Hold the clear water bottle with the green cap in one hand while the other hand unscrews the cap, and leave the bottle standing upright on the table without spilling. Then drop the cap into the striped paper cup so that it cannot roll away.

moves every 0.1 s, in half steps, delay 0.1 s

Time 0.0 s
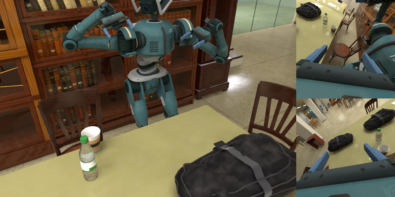C530 R470576535543539418410526465110e388600589 L557605589417536458450484585110e628647647

hold
R500504500 L500504500
R500514500e500514500 L500514500e500514500
R500526500e500528497 L500526500e500526497
R500536500e500538497 L500536500e502538499
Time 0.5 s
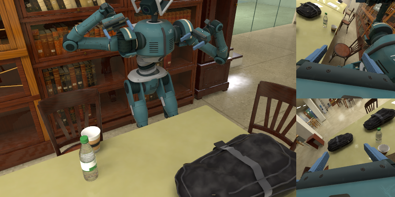C530 R470579535543539418410526465110e387603589 L557608589417536458450484585110e628650647

R500548500e499544506 L500546500e498546504
R500550500e498544511 L500550500e497546507
R500548500e499544508 L500548500e499546506
R500542500e500542503 L500542500e500542500
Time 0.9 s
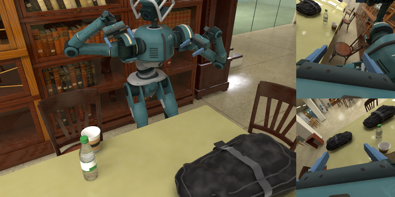C530 R470590535543539418410526465110e387613591 L557619589417536458450484585110e627660648

R500540500e500540497 L500540500e500540500
R500540500e500540500 L500540500e500540500
R500540500e500540500 L500540500e500540500
R500538500e500540500 L500538500e502538499
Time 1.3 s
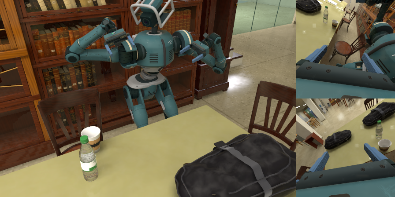C530 R470599535543539418410526465110e387622591 L557628589417536458450484585110e627669648

R500540500e500542497 L500540500e502540499
R500544500e500544500 L500542500e500542500
R500540500e500542500 L500540500e500542500
R500540500e500540500 L500540500e500540500
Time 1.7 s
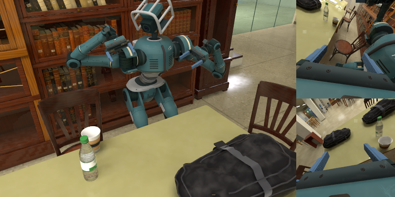C530 R470609535543539418410526465110e387631591 L557638589417536458450484585110e627678648

R500534500e501538494 L500536500e502536496
R500524500e502532486 L500524500e503528490
Re502516489
hold
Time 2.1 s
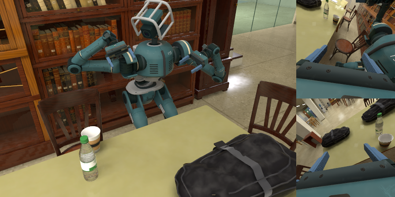C530 R470613535543539418410526465110e388638588 L557642589417536458450484585110e628684646

hold
R500502500
L500502500
hold
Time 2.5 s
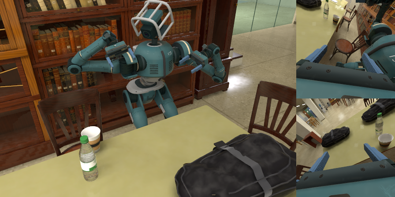C530 R470613535543539418410526465110e388638589 L557642589417536458450484585110e628684646

R499506491
R498512480502502499500
R497524458506506498500
R496536439508510497500
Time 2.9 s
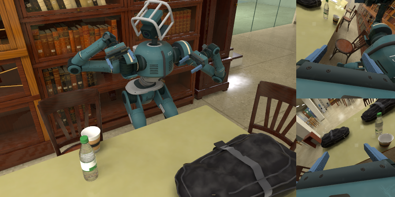C530 R469616530541540418409527468110e387638589 L557642589417536458450484585110e628684647

R494546419508512497500
R492552405509514499500
R491558401510518497500
R491560398510518497500
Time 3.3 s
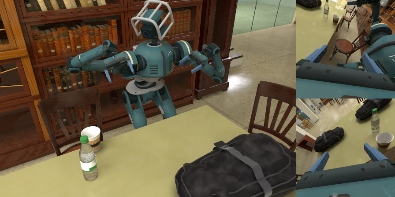C530 R468629508532547417407531481110e389636584 L557642589417536458450484585110e628684647

R491560398510520500500
R491560398508520501500
R491560398508522501500
R491560401510524503500
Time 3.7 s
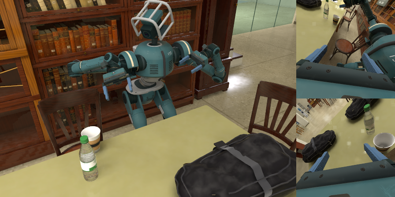C530 R466640488521552417405531496110e395639569 L557642589417536458450484585110e628684647

R491562401509528509500
R491560401508530511500
R491562401508534514500e575550415
R489564402507540520500e587544419
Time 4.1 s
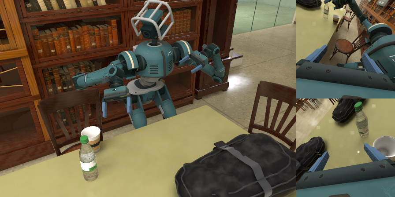C530 R464656463494559420405521523110e408650550 L556642589417536458450484585110e628684647

R483564407504548527500
R477564413499552530500
R468556424492554530500e593516448
R463548438488552531500e585494457
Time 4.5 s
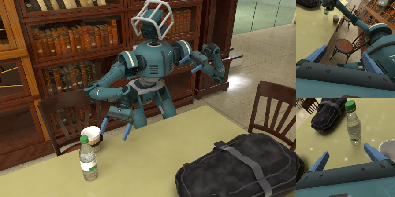C530 R459668447457555428416505554110e429657536 L557642589417536458450484585110e628684647

R462536453484546526500e569474466
R466524466482536520500e554474476
R472510478486524515500e540478484
R482506488490514510500e526488489
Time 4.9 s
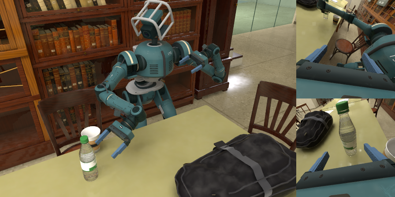C530 R452674439431538439433499575110e442652530 L557642589417536458450484585110e628684647

R492502496493506505500e509498499
Re503496498
hold
hold
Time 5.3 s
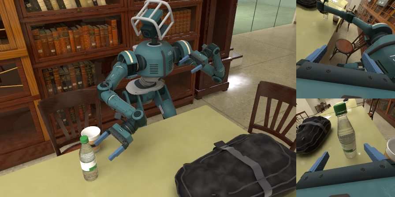C530 R451675438428535440435500576110e443651530 L557642589417536458450484585110e628684647

R492502499
R484506494500500500493
R471512486e494496502
R461518479e494490502
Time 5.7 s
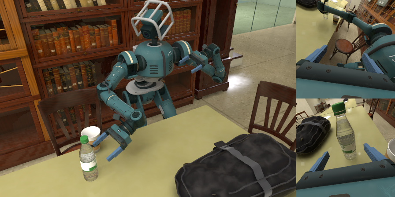C530 R447676437428535440436500576103e442651530 L557642589417536458450484585110e628684647

R454520474500502500493e503488498
R455522471e509488496
R460518472500500500493e510490497
R465514476e514496495
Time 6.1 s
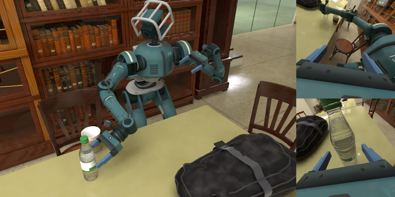C530 R437680430428535440436500577089e444649529 L557642589417536458450484585110e628684647

R476510483502500499493e512496496
R486506488e509496499
R495502493499498498496 Le500500500
hold
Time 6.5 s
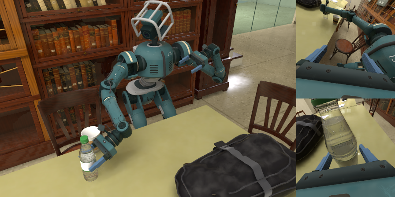C530 R434682427428536440436500577078e446648529 L557642589417536458450484585110e628684646

R498500501500500500500
R501502502501500502493
hold
R500500500500500500493
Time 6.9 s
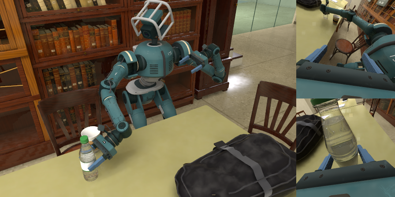C530 R434682428428535440436500577071e446648529 L557642589417536458450484585110e628684647

hold
R500500500500500500493
hold
hold
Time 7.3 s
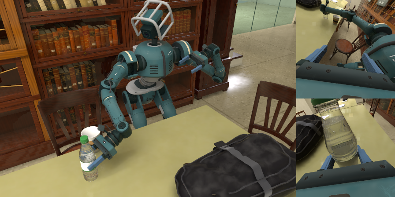C530 R434682427428535440436500577062e446648529 L557642589417536458450484585110e628684647

hold
R500498500500500500493
R500494500500500500504
R500490500
R500480500
R501474502
R501476502
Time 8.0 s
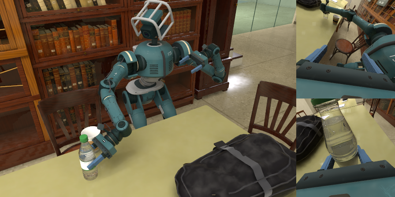C530 R434679427428536440436500577062e445646529 L557642589417536458450484585110e628684647

R500482500
hold
R501494502
hold
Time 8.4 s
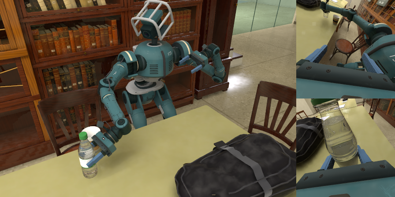C530 R434677428428536440436500577062e445645529 L556642589417536458450484585110e628684647

hold
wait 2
R509496506 L499494496499502496500
R522496514500496500500 L500484490497504490496
R540496525502494499500 L502472479494508482500
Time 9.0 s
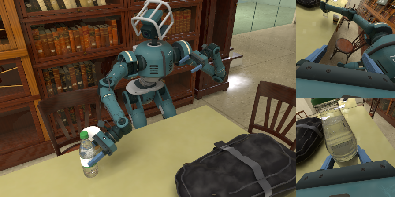C530 R436677429429536439435500576062e444645529 L556641587418539459450486586107e629681643

R557496538503492498500 L501460470493514473495
R576498552505488497500 L501448460492520464500
R588500562505486497500 L502442454488522459497
R596498569505484497500e491480504 L504442453485524459500
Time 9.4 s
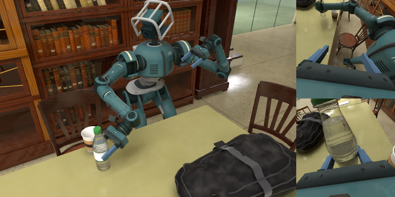C530 R452677440436539434428499570062e438643531 L557630579425557467462504592099e629662624

R599498570505484497500e498478501 L506444454487526460496e475392434
R600498571505484497500e506488498 L505448455487528460500e478386462
R601500573503484498500e514494495 L505450455485530462496e478386476
R599498574500482497500e521494495 L508454455485530462500e474394484
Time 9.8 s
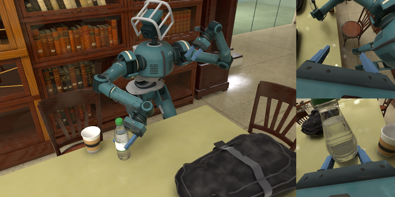C530 R474677456446543428420499560062e439640531 L558618568439576476487521597091e623637614

R597498574503482498500e529492492 L510460456483530463496e469402490
R601498576503482498500e543472491 L510464459482530464500e468408496
R601498576500482497500e555460491 L511470460480530465497e467418502
R599496577499482498500e564458494 L514478461477530465500e470428506
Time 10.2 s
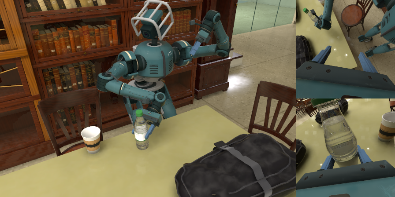C530 R495677472457544421412500548062e448635529 L560610559457588478518532593084e616617612

R596498576500484500500e570468495 L512484462477528465496e474440511
R596498576500484500500e576468497 L514492465476528466500e479450515
R599498577498482501500e586466503 L514500465474530464497e484458516
R597496578498482501500e590464509 L516506467479530463500e486474508
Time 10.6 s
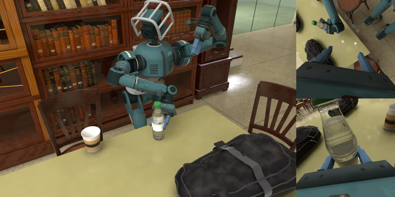C530 R516678489468544416407501536062e464627529 L563608551476592470547538579077e611605615

R596496576497482500500e592472515 L514514468484532464496e485488496
R596496576496482501500e595472523 L512524469491536467500e484490494
R595496575496482501500e598472531 L512532469500538468496e480490490
R596496576496482501500e599474540 L511542470506538471500e476496480
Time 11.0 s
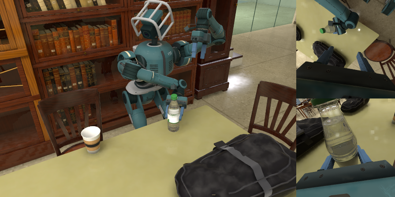C530 R538677506480541411403501523062e485621534 L566613544492594468575527560069e607603613

R594498578496484501500e598478548 L507552473514540475500e471498476
R591496575494484502500e593482554 L507558475523540481500e465502471
R588494572494484502500e587482561 L505560479530538486496e460504467
R575496560494486502500e569492552 L504554485527530493500e464512467
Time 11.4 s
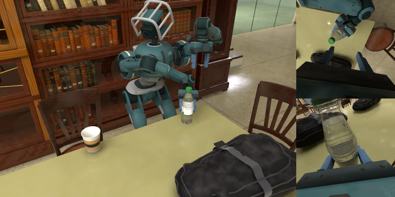C530 R558677523490538408401500511062e506617546 L568626538499599486593506537065e599603607

R559498549496488501500e549504538 L502544489524524495500e467514472
R539498534497492500500 L500532493518516497500e473508480
R523496518 L499518496510508500500e483502490
R511496509 L500508500503504500500
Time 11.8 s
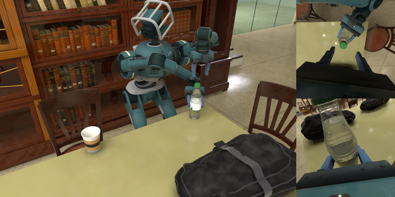C530 R568677531495535407400500505062e514618552 L568633536500600500597500525065e594605602

L500502500
L500498500500500500500
hold
hold
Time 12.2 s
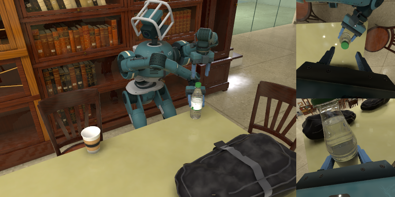C530 R568677531495536407400500505062e514618552 L568633536500600500597500525065e593605602

L497506502500500500496
L496514501499500498488
L496528501
L497538502500500500493
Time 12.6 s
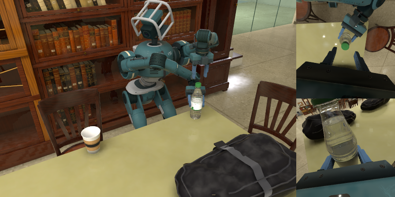C530 R568677531495536407400500505062e514618552 L567638536500600500597500525049e595606602

L498542501
L498542501
L498530501
L500518500
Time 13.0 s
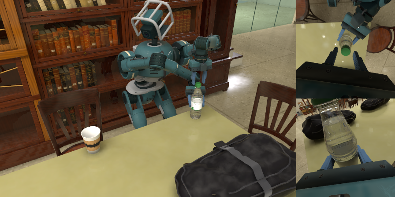C530 R568677531495536407400500505062e514618552 L567645537500600500597500525048e599610602

L500508500
hold
hold
L498500501502500499460
L500500500500500500460
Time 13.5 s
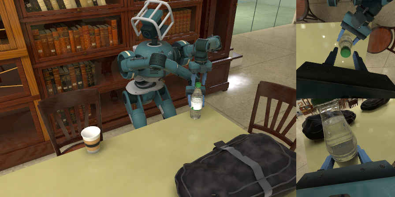C530 R568677531495535407400500505062e514618552 L567646536500600500597500525047e599610602

L500500500500500500460
L501498502500500500466
hold
hold
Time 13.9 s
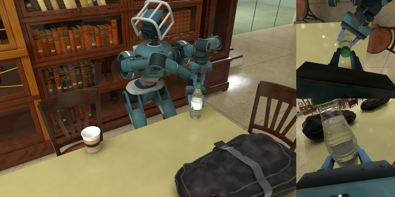C530 R568677531495535407400500505062e514618552 L567646536500600500597500525030e599610602

hold
hold
L500500500500482500500
L500500500500462500500
R497498500498502501500 L498498501500432500500
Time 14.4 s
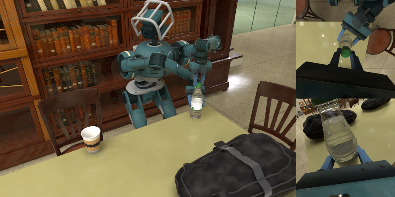C530 R568677531497536407400500503062e514618552 L567647536500600500593500536030e599610602

R497498500498506501500 L498498501500408500500
L500498500500400500500e492482506
L500498500502396499500
L498498501502398499500
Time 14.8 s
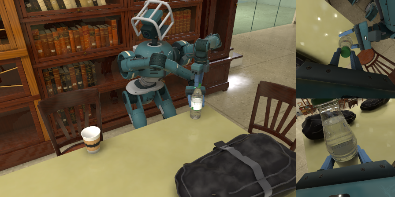C530 R568677531495536407400500506062e514618552 L567646536500600500536500593030e598607604

L498498501502400499500
L500498503501400502500
L498498501501400502500e492482506
L498498501503398500500
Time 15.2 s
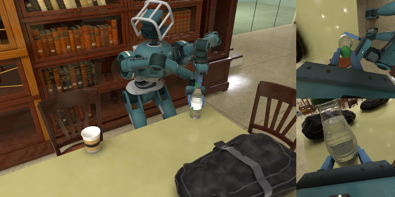C530 R568677531495536407400500506062e514618552 L567646536500600499470501595030e597604605

L498496501503400500500
L498498501501400502500
L498496501501400502500
L498498501501400502500e486482508
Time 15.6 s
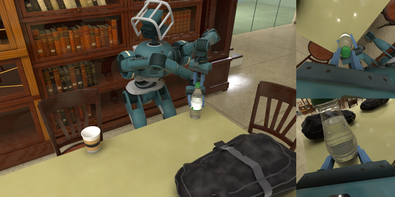C530 R568677531495536407400500506062e514618552 L567646536500600500408501539030e595601606

L498498501501400502500
L498496501501400502500
L498496501501402502500
L498496501501398502500
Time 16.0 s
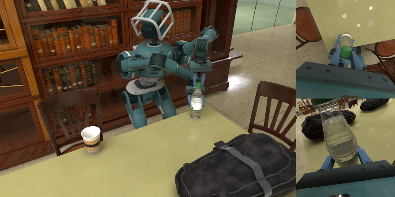C530 R568677531495535407400500506062e514618552 L567646536501600500406501465030e592597608

R501498502 L498498501501400502500
L497498500500400503500e480480507
L497498500498400501500
L497496500498400501500
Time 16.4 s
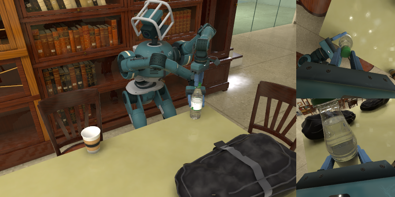C530 R568677531495535407400500506062e514618552 L567646537501600500449500414030e588593609

L497498500500400503500e490492503
L499498498500400503500e496496501
L500496500498404501500e504502499
L498496501498428501500
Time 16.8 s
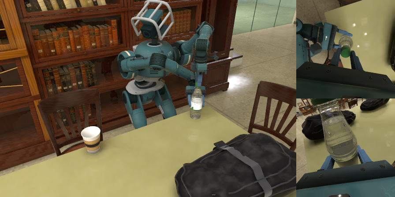C530 R568676531495535406400501506062e514618552 L567646537501600500522500402030e586592609

L500494500498452501500
L500492500500466500500
L500492500500474500500
R500498500498498501500 L500494500500486500500
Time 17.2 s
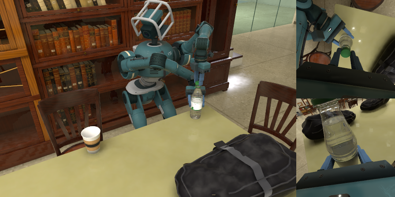C530 R568677531495535407400500506062e514618552 L567644536501600500550499413030e585591610

hold
hold
hold
L498490501
L496478501500502503500
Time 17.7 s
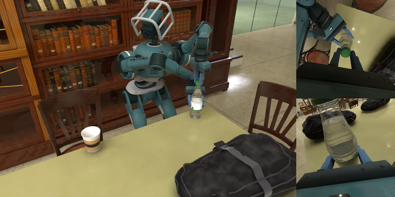C530 R568677531495535406400500505062e514618552 L567643536501600500551499414030e585591610

L488466496499510506500
L481462494499520508500
R494498495502500499500 L473470490497528510500
R486498490502502499500 L469480488495532513500
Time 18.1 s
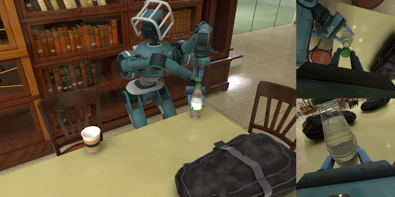C530 R568677531496535406400500505062e514618552 L564637535496600499542501409030e583592608

R474498481502504499500 L466492487493534515500
R465498471502506499500 L466500487492534513500
R451498459503510498500 L466506487492534513500
R438498451504512499500 L465510488492534513500
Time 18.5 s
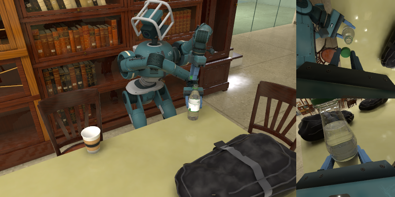C530 R561677525493537407400501508062e507617547 L557635532485599497517499401030e584595606

R427500442504512499500 L466514487489532513500
R416500434504514499500e428486465 L467516489488532514500
R413500429504516499500e426486469 L467516489488532514500
R410498429504518499500e424490473 L466516487488532514500
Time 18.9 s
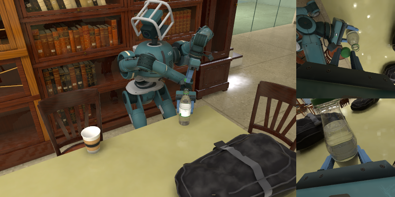C530 R544677511484541410402501518062e492614539 L549639530474596494491491401030e586598604

R411498431504518499500e424494476 L466518487486532512500
R411498431503516500500e424496480 L465520488485532510500
R411498431502516499500e426498486 L467520489484530512500
R409498430502518499500e426500489 L467520489484532512500
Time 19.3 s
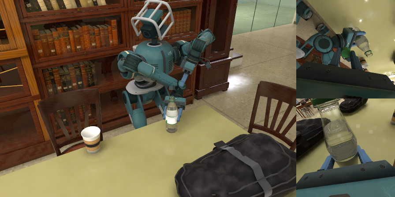C530 R525678495472543414405501531062e475613534 L541643527464593492469480407030e588603601

R411496431502516499500e424518486 L467520489484532512500
R411496431500516500500e422524487 L466520487482530513500
R410498432501516502500e424534490 L466522487481528511500
R412498432500516503500e434536493 L467520489481528511500
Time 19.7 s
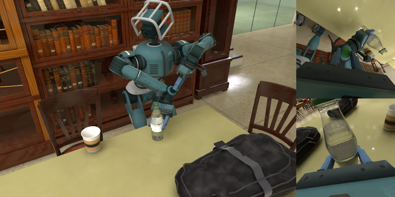C530 R504678479462545419410501543062e458619531 L534647524453588490450465421030e589608598

R410498429498518501500e436540496 L465520488478530511500
R411498431498516501500 L466522487478528511500
R410496432498516501500 L467524489478528511500
R411494433497516502500e462526502 L467522489478528511500
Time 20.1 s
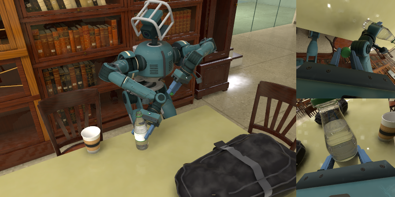C530 R484678463451544425416500554062e446625531 L527652521444582488438449440030e590615595

R412494435497516502500 L467522489477526509500
R411496433497516502500 L467522489475524510500
R411494433494516502500 L473518490477522509500
R409496435494516502500 L480514492483518507500
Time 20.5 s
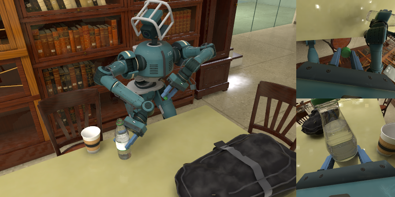C530 R464678448441542431424499565062e441631531 L520657518436575486433435464030e590622593

R413496437495514503500 L485510496489510505500
R416494437495514503500 L490506497492506503500
R427494446495512503500
R439498455495510503500
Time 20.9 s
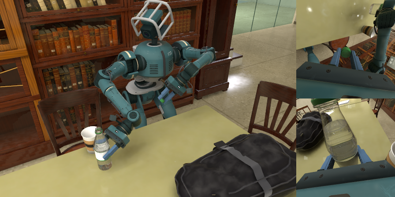C530 R443678434432538437432500574062e444636530 L517659517432572485432431475030e590625592

R455508468495506503500
R475518479496502501500
R490520490497502500500
R500514497
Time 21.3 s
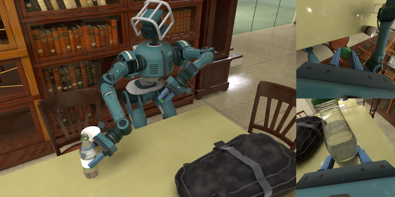C530 R433681428428536440436501577062e448641528 L516659517432572485432431475030e590624592

R504504499
R502502499500498500540
R503502500500498500540
R501502502500500500540
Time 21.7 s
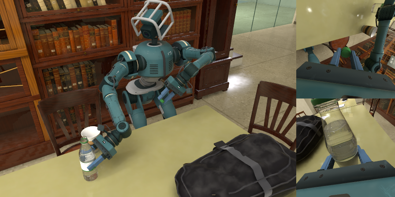C530 R434682427429535440436501577070e448642528 L517659517432572485432431475030e590624592

R500502500500500500536
hold
R500500500
hold
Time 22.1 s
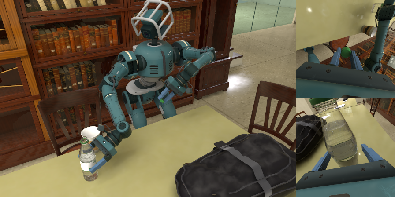C530 R434682427429535440436501576106e448642528 L517659517432572485432431475030e590624592

hold
hold
hold
R507496507
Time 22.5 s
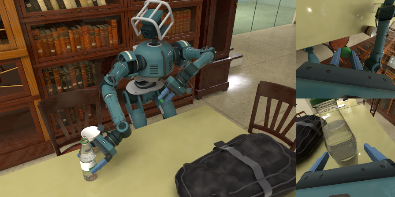C530 R434682427429535440436501576110e448642528 L517659517432572485432431475030e590624592

R519490516e494480502
R535482529
R550474543
R565468557
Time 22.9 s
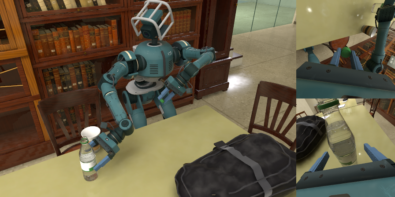C530 R440679432429535439435501576110e445636529 L517659517432572485432431475030e590624592

R574464563503500500500
R577472563518494502500
R575486560534486500496
R567498553546480499500e499468508
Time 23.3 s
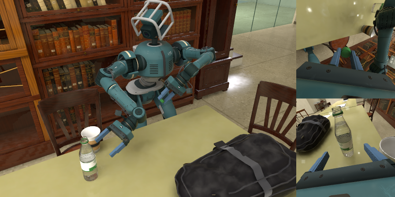C530 R456673446431541440432494573110e443629531 L517659517432572485432431475030e590624592

R556506544550476498496
R551510540552472497500
R548510540549468497500
R547510535547464496500
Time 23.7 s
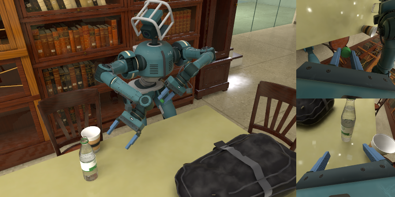C530 R468674456443563447420471551103e442625532 L517659517432572485432431475030e590624592

R544510535544464493495
R543510536543462491500
R542506534540460491500
R540502535537458491500
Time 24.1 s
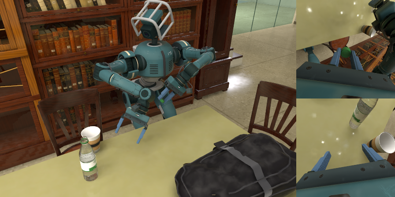C530 R478676464461581457408463514098e440624533 L517659517432572485432431475030e590624592

R538500537535456490495
R535494539532452487500
R533490540528452485500
R529486538526452484500
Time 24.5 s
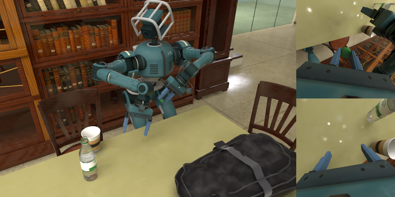C530 R486676472481593469408473473093e436625535 L517659517432572485432431475030e590624592

R529484538524450483495
R526480540523450481500e478498511
R523476543519450479500
R521468544515450477500
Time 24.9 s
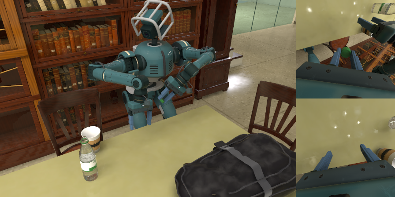C530 R493671482507599485426495433088e431625537 L517659517432572485432431475030e590624592

R520466542513450476496
R519462543509450474500
R514460544507452473497
R512456545505452469500
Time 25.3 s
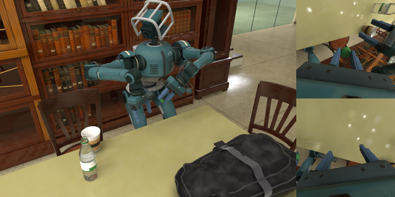C530 R496663491527596497453510412081e425627539 L517659517432572485432431475030e590624592

R514454544502452469497
R515454546500452468500
R516456547497454465495
R519460548496458463500
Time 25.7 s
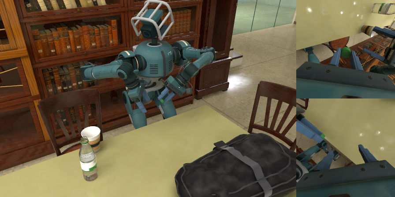C530 R499653501547587511491517402074e420630542 L517659517432572485432431475030e590624592

R524466547493458463494
R530480545491466467500
R533494540493474473500e485506510
R526504526497484482500e493504505
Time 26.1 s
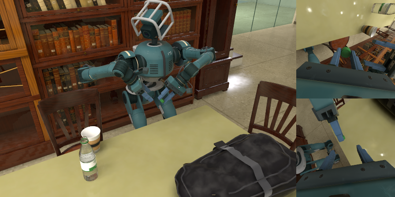C530 R505647511564574522523509403067e416633544 L517659517432572485432431475030e590624592

R519510513
R511510505
R504504502500500500497
hold
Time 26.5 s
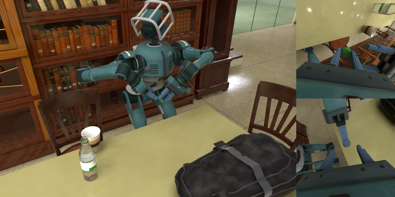C530 R509649514566571525528507404067e416634544 L517659517432572485432431475030e590625592

hold
hold
hold
hold
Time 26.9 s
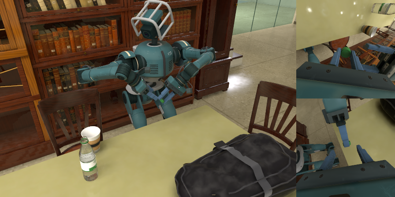C530 R509649514566571525528507404066e416634544 L517659517432572485432431475030e590625592

hold
hold
R504504499
R510508500500500500497
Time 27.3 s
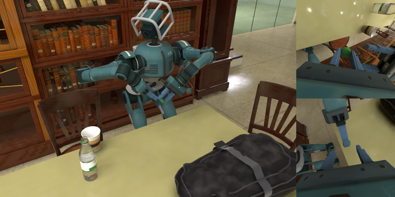C530 R509649514566571525528507404064e416634544 L517659517432572485432431475030e590625592

R518516502
R525524504500500500495
R529530506
R527532507500500500495
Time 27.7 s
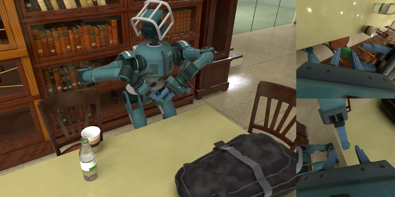C530 R513653515566571525528507404056e418634542 L517659517432572485432431475030e590625592

R527530510
R526526509500500500497
R516518506
R511512505
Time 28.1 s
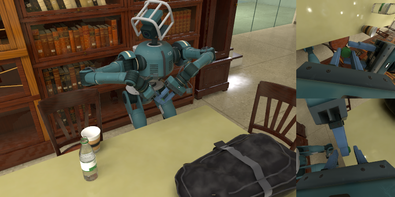C530 R519660517566571525528507404048e420635541 L517659517432572485432431475030e590625592

hold
hold
R500500500500500500495
hold
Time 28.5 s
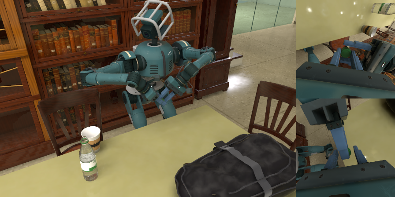C530 R520660517566571525528507404044e420636540 L517659517432572485432431475030e590625592

R500500500500500500495
hold
R500500500500500500495
hold
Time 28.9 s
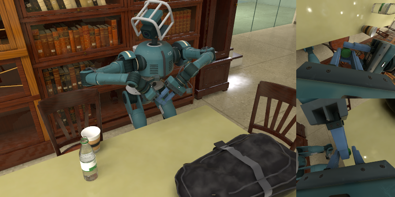C530 R520660517566571525528507404034e420636540 L517659517432572485432431475030e590625592

R500500500500500500495
hold
R499500498500500500495
hold
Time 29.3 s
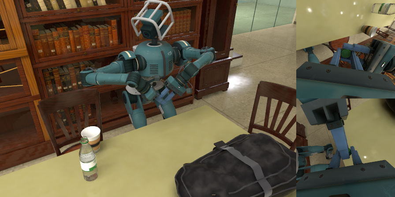C530 R520660517566571525529507404031e420636540 L517659517432572485432431475030e590625592

hold
hold
L500500500500500500516
hold
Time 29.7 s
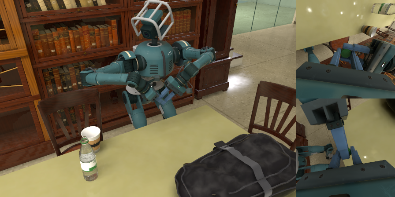C530 R520660517566571525528507404031e420636540 L517659517432572485432431475035e590625592

hold
hold
L506496501
L514486502
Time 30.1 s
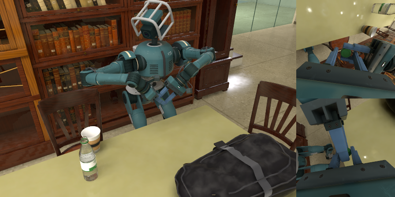C530 R520660517566571525528507404031e420636540 L517659517432572485432431475046e590624592

L527470507
L544452510
R494500499498500501500 L555442512
R485500493498502504500 L557440511
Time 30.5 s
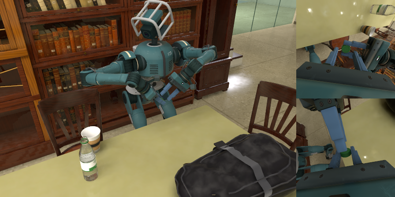C530 R519660517566571525528507404031e420636541 L526649519432572485432431475046e595620595

R468500483493504510500 L547450511500502500540
R450502474488508518500 L532466507500502500540
R437504466480512527500 L515482504500500500540
R433506464473514534500 L506492501500500500540
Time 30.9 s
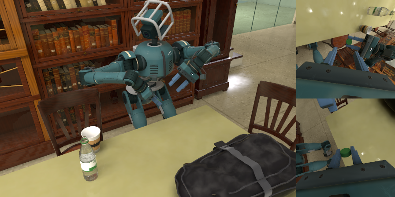C530 R511661513560579517523503403031e417635543 L533642521432572485432431475061e598617598

R434504463468514538500e489480513 L501498502500500500540
R436504465465514537500 L500502500500500500535
R433502464465516537500
R428502461467516536500
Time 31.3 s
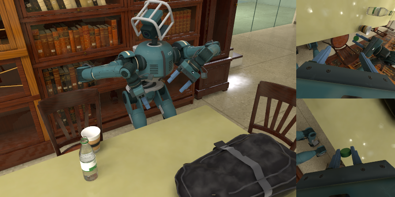C530 R495662504533593486513480403031e414632546 L534641521432572485432431475102e598617598

R417500456469516532500
R404498451471518528500
R398496450480518519500
R398496450488514511500
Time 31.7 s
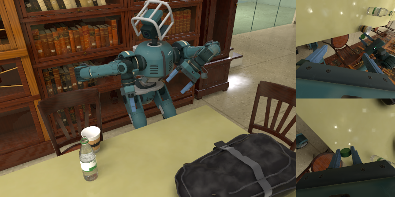C530 R474661493510593464506463407031e408635550 L534641521432572485432431475110e598617598

R400500453495512506500
R400502453498512501500
R401504455498514501500
R400510453493514505500
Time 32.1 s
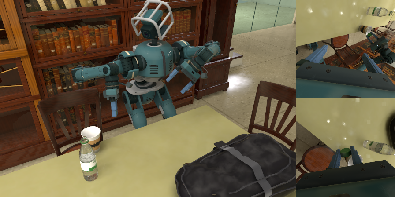C530 R455661484505592461499461408031e403639556 L534641521432572485432431475110e598617598

R411514458490512507500
R424516463489510508500
R443514472490508510500
R464508481492506506500
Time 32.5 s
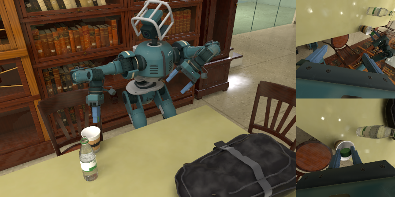C530 R436664475497589455493455411031e400642559 L534641521432572485432431475110e598617598

R480504490495504503500
hold
R500500500
hold
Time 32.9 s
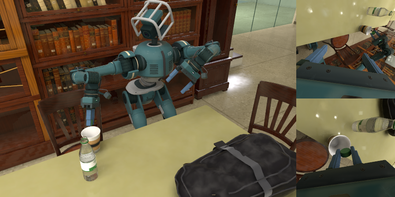C530 R432665473494588452493452413031e400642560 L534641521432572485432431475110e598617598

hold
R498508501
R498518501
R497532500
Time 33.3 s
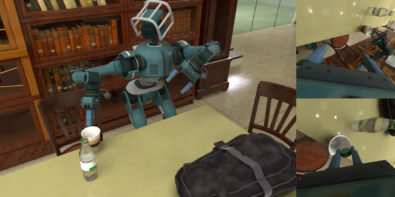C530 R432667473494588452492452413031e399643560 L534641521432572485432431475110e598617598

R498544497497500500500
R497548492
R498542487500500500500
R498532487
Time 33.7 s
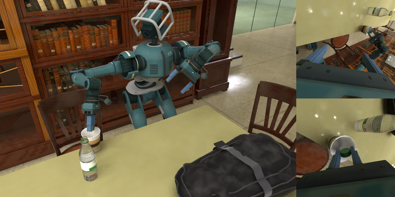C530 R432676472494587451492451413031e399644561 L534641521432572485432431475110e598617598

R500518493500500500510
R499508498500500500508
hold
R500500500
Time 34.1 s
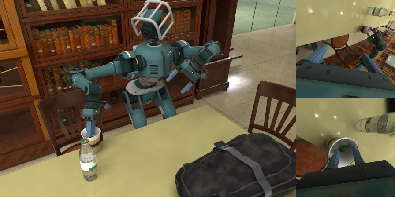C530 R431679470493587452493451413039e399644561 L534641521432572485432431475110e598617598

hold
hold
hold
R502488503
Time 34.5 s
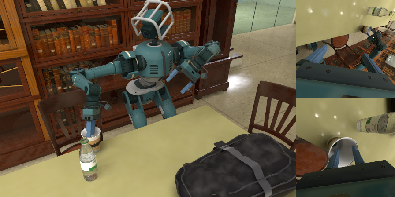C530 R431679470493587452492451413039e399644561 L534641521432572485432431475110e598617598

R503472508
R503450518
R503430525499500498540
R502416520500500500540
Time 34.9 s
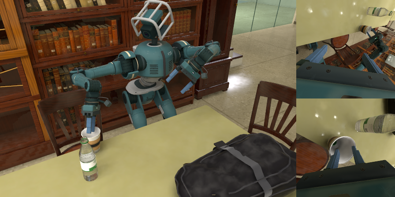C530 R432669474494587451492451413039e398643562 L534641521432572485432431475110e598617598

R502410513500500500540
R503412508500500500540 L500500500
R501420504500500500540
R501444502501500502540
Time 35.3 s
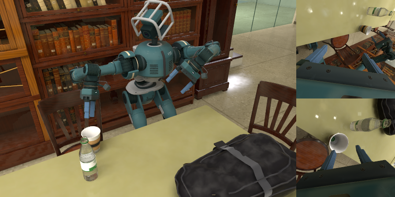C530 R432652476494587451492451413071e401640558 L534641521432572485432431475110e598617598

R501466502501500502534
R500484500500500500500
hold
hold
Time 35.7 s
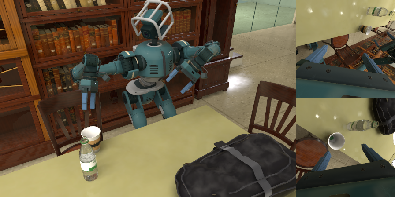C530 R432645476494587452492451413107e403638556 L534641521432572485432431475110e598617598

hold
hold
hold
hold
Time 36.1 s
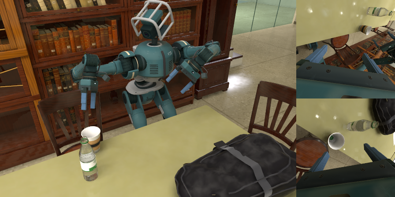C530 R432645476494587451492451413109e403638556 L534641521432572485432431475110e598617598

hold
hold
hold
hold
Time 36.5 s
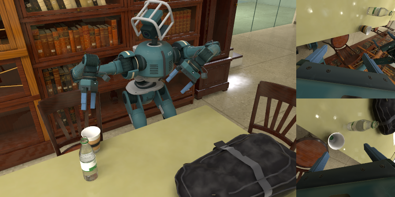C530 R432645476494587451492451413109e403638556 L534641521432572485432431475110e598617598

hold
hold
hold
hold
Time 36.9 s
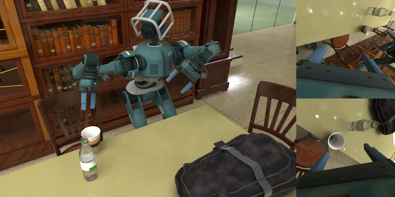C530 R432645476494587452492451413109e403638556 L534641521432572485432431475110e598617598

hold
hold
hold
hold
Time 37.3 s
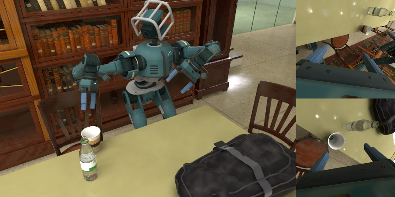C530 R432645476494587451492451413109e403638556 L534641521432572485432431475110e598617598

done
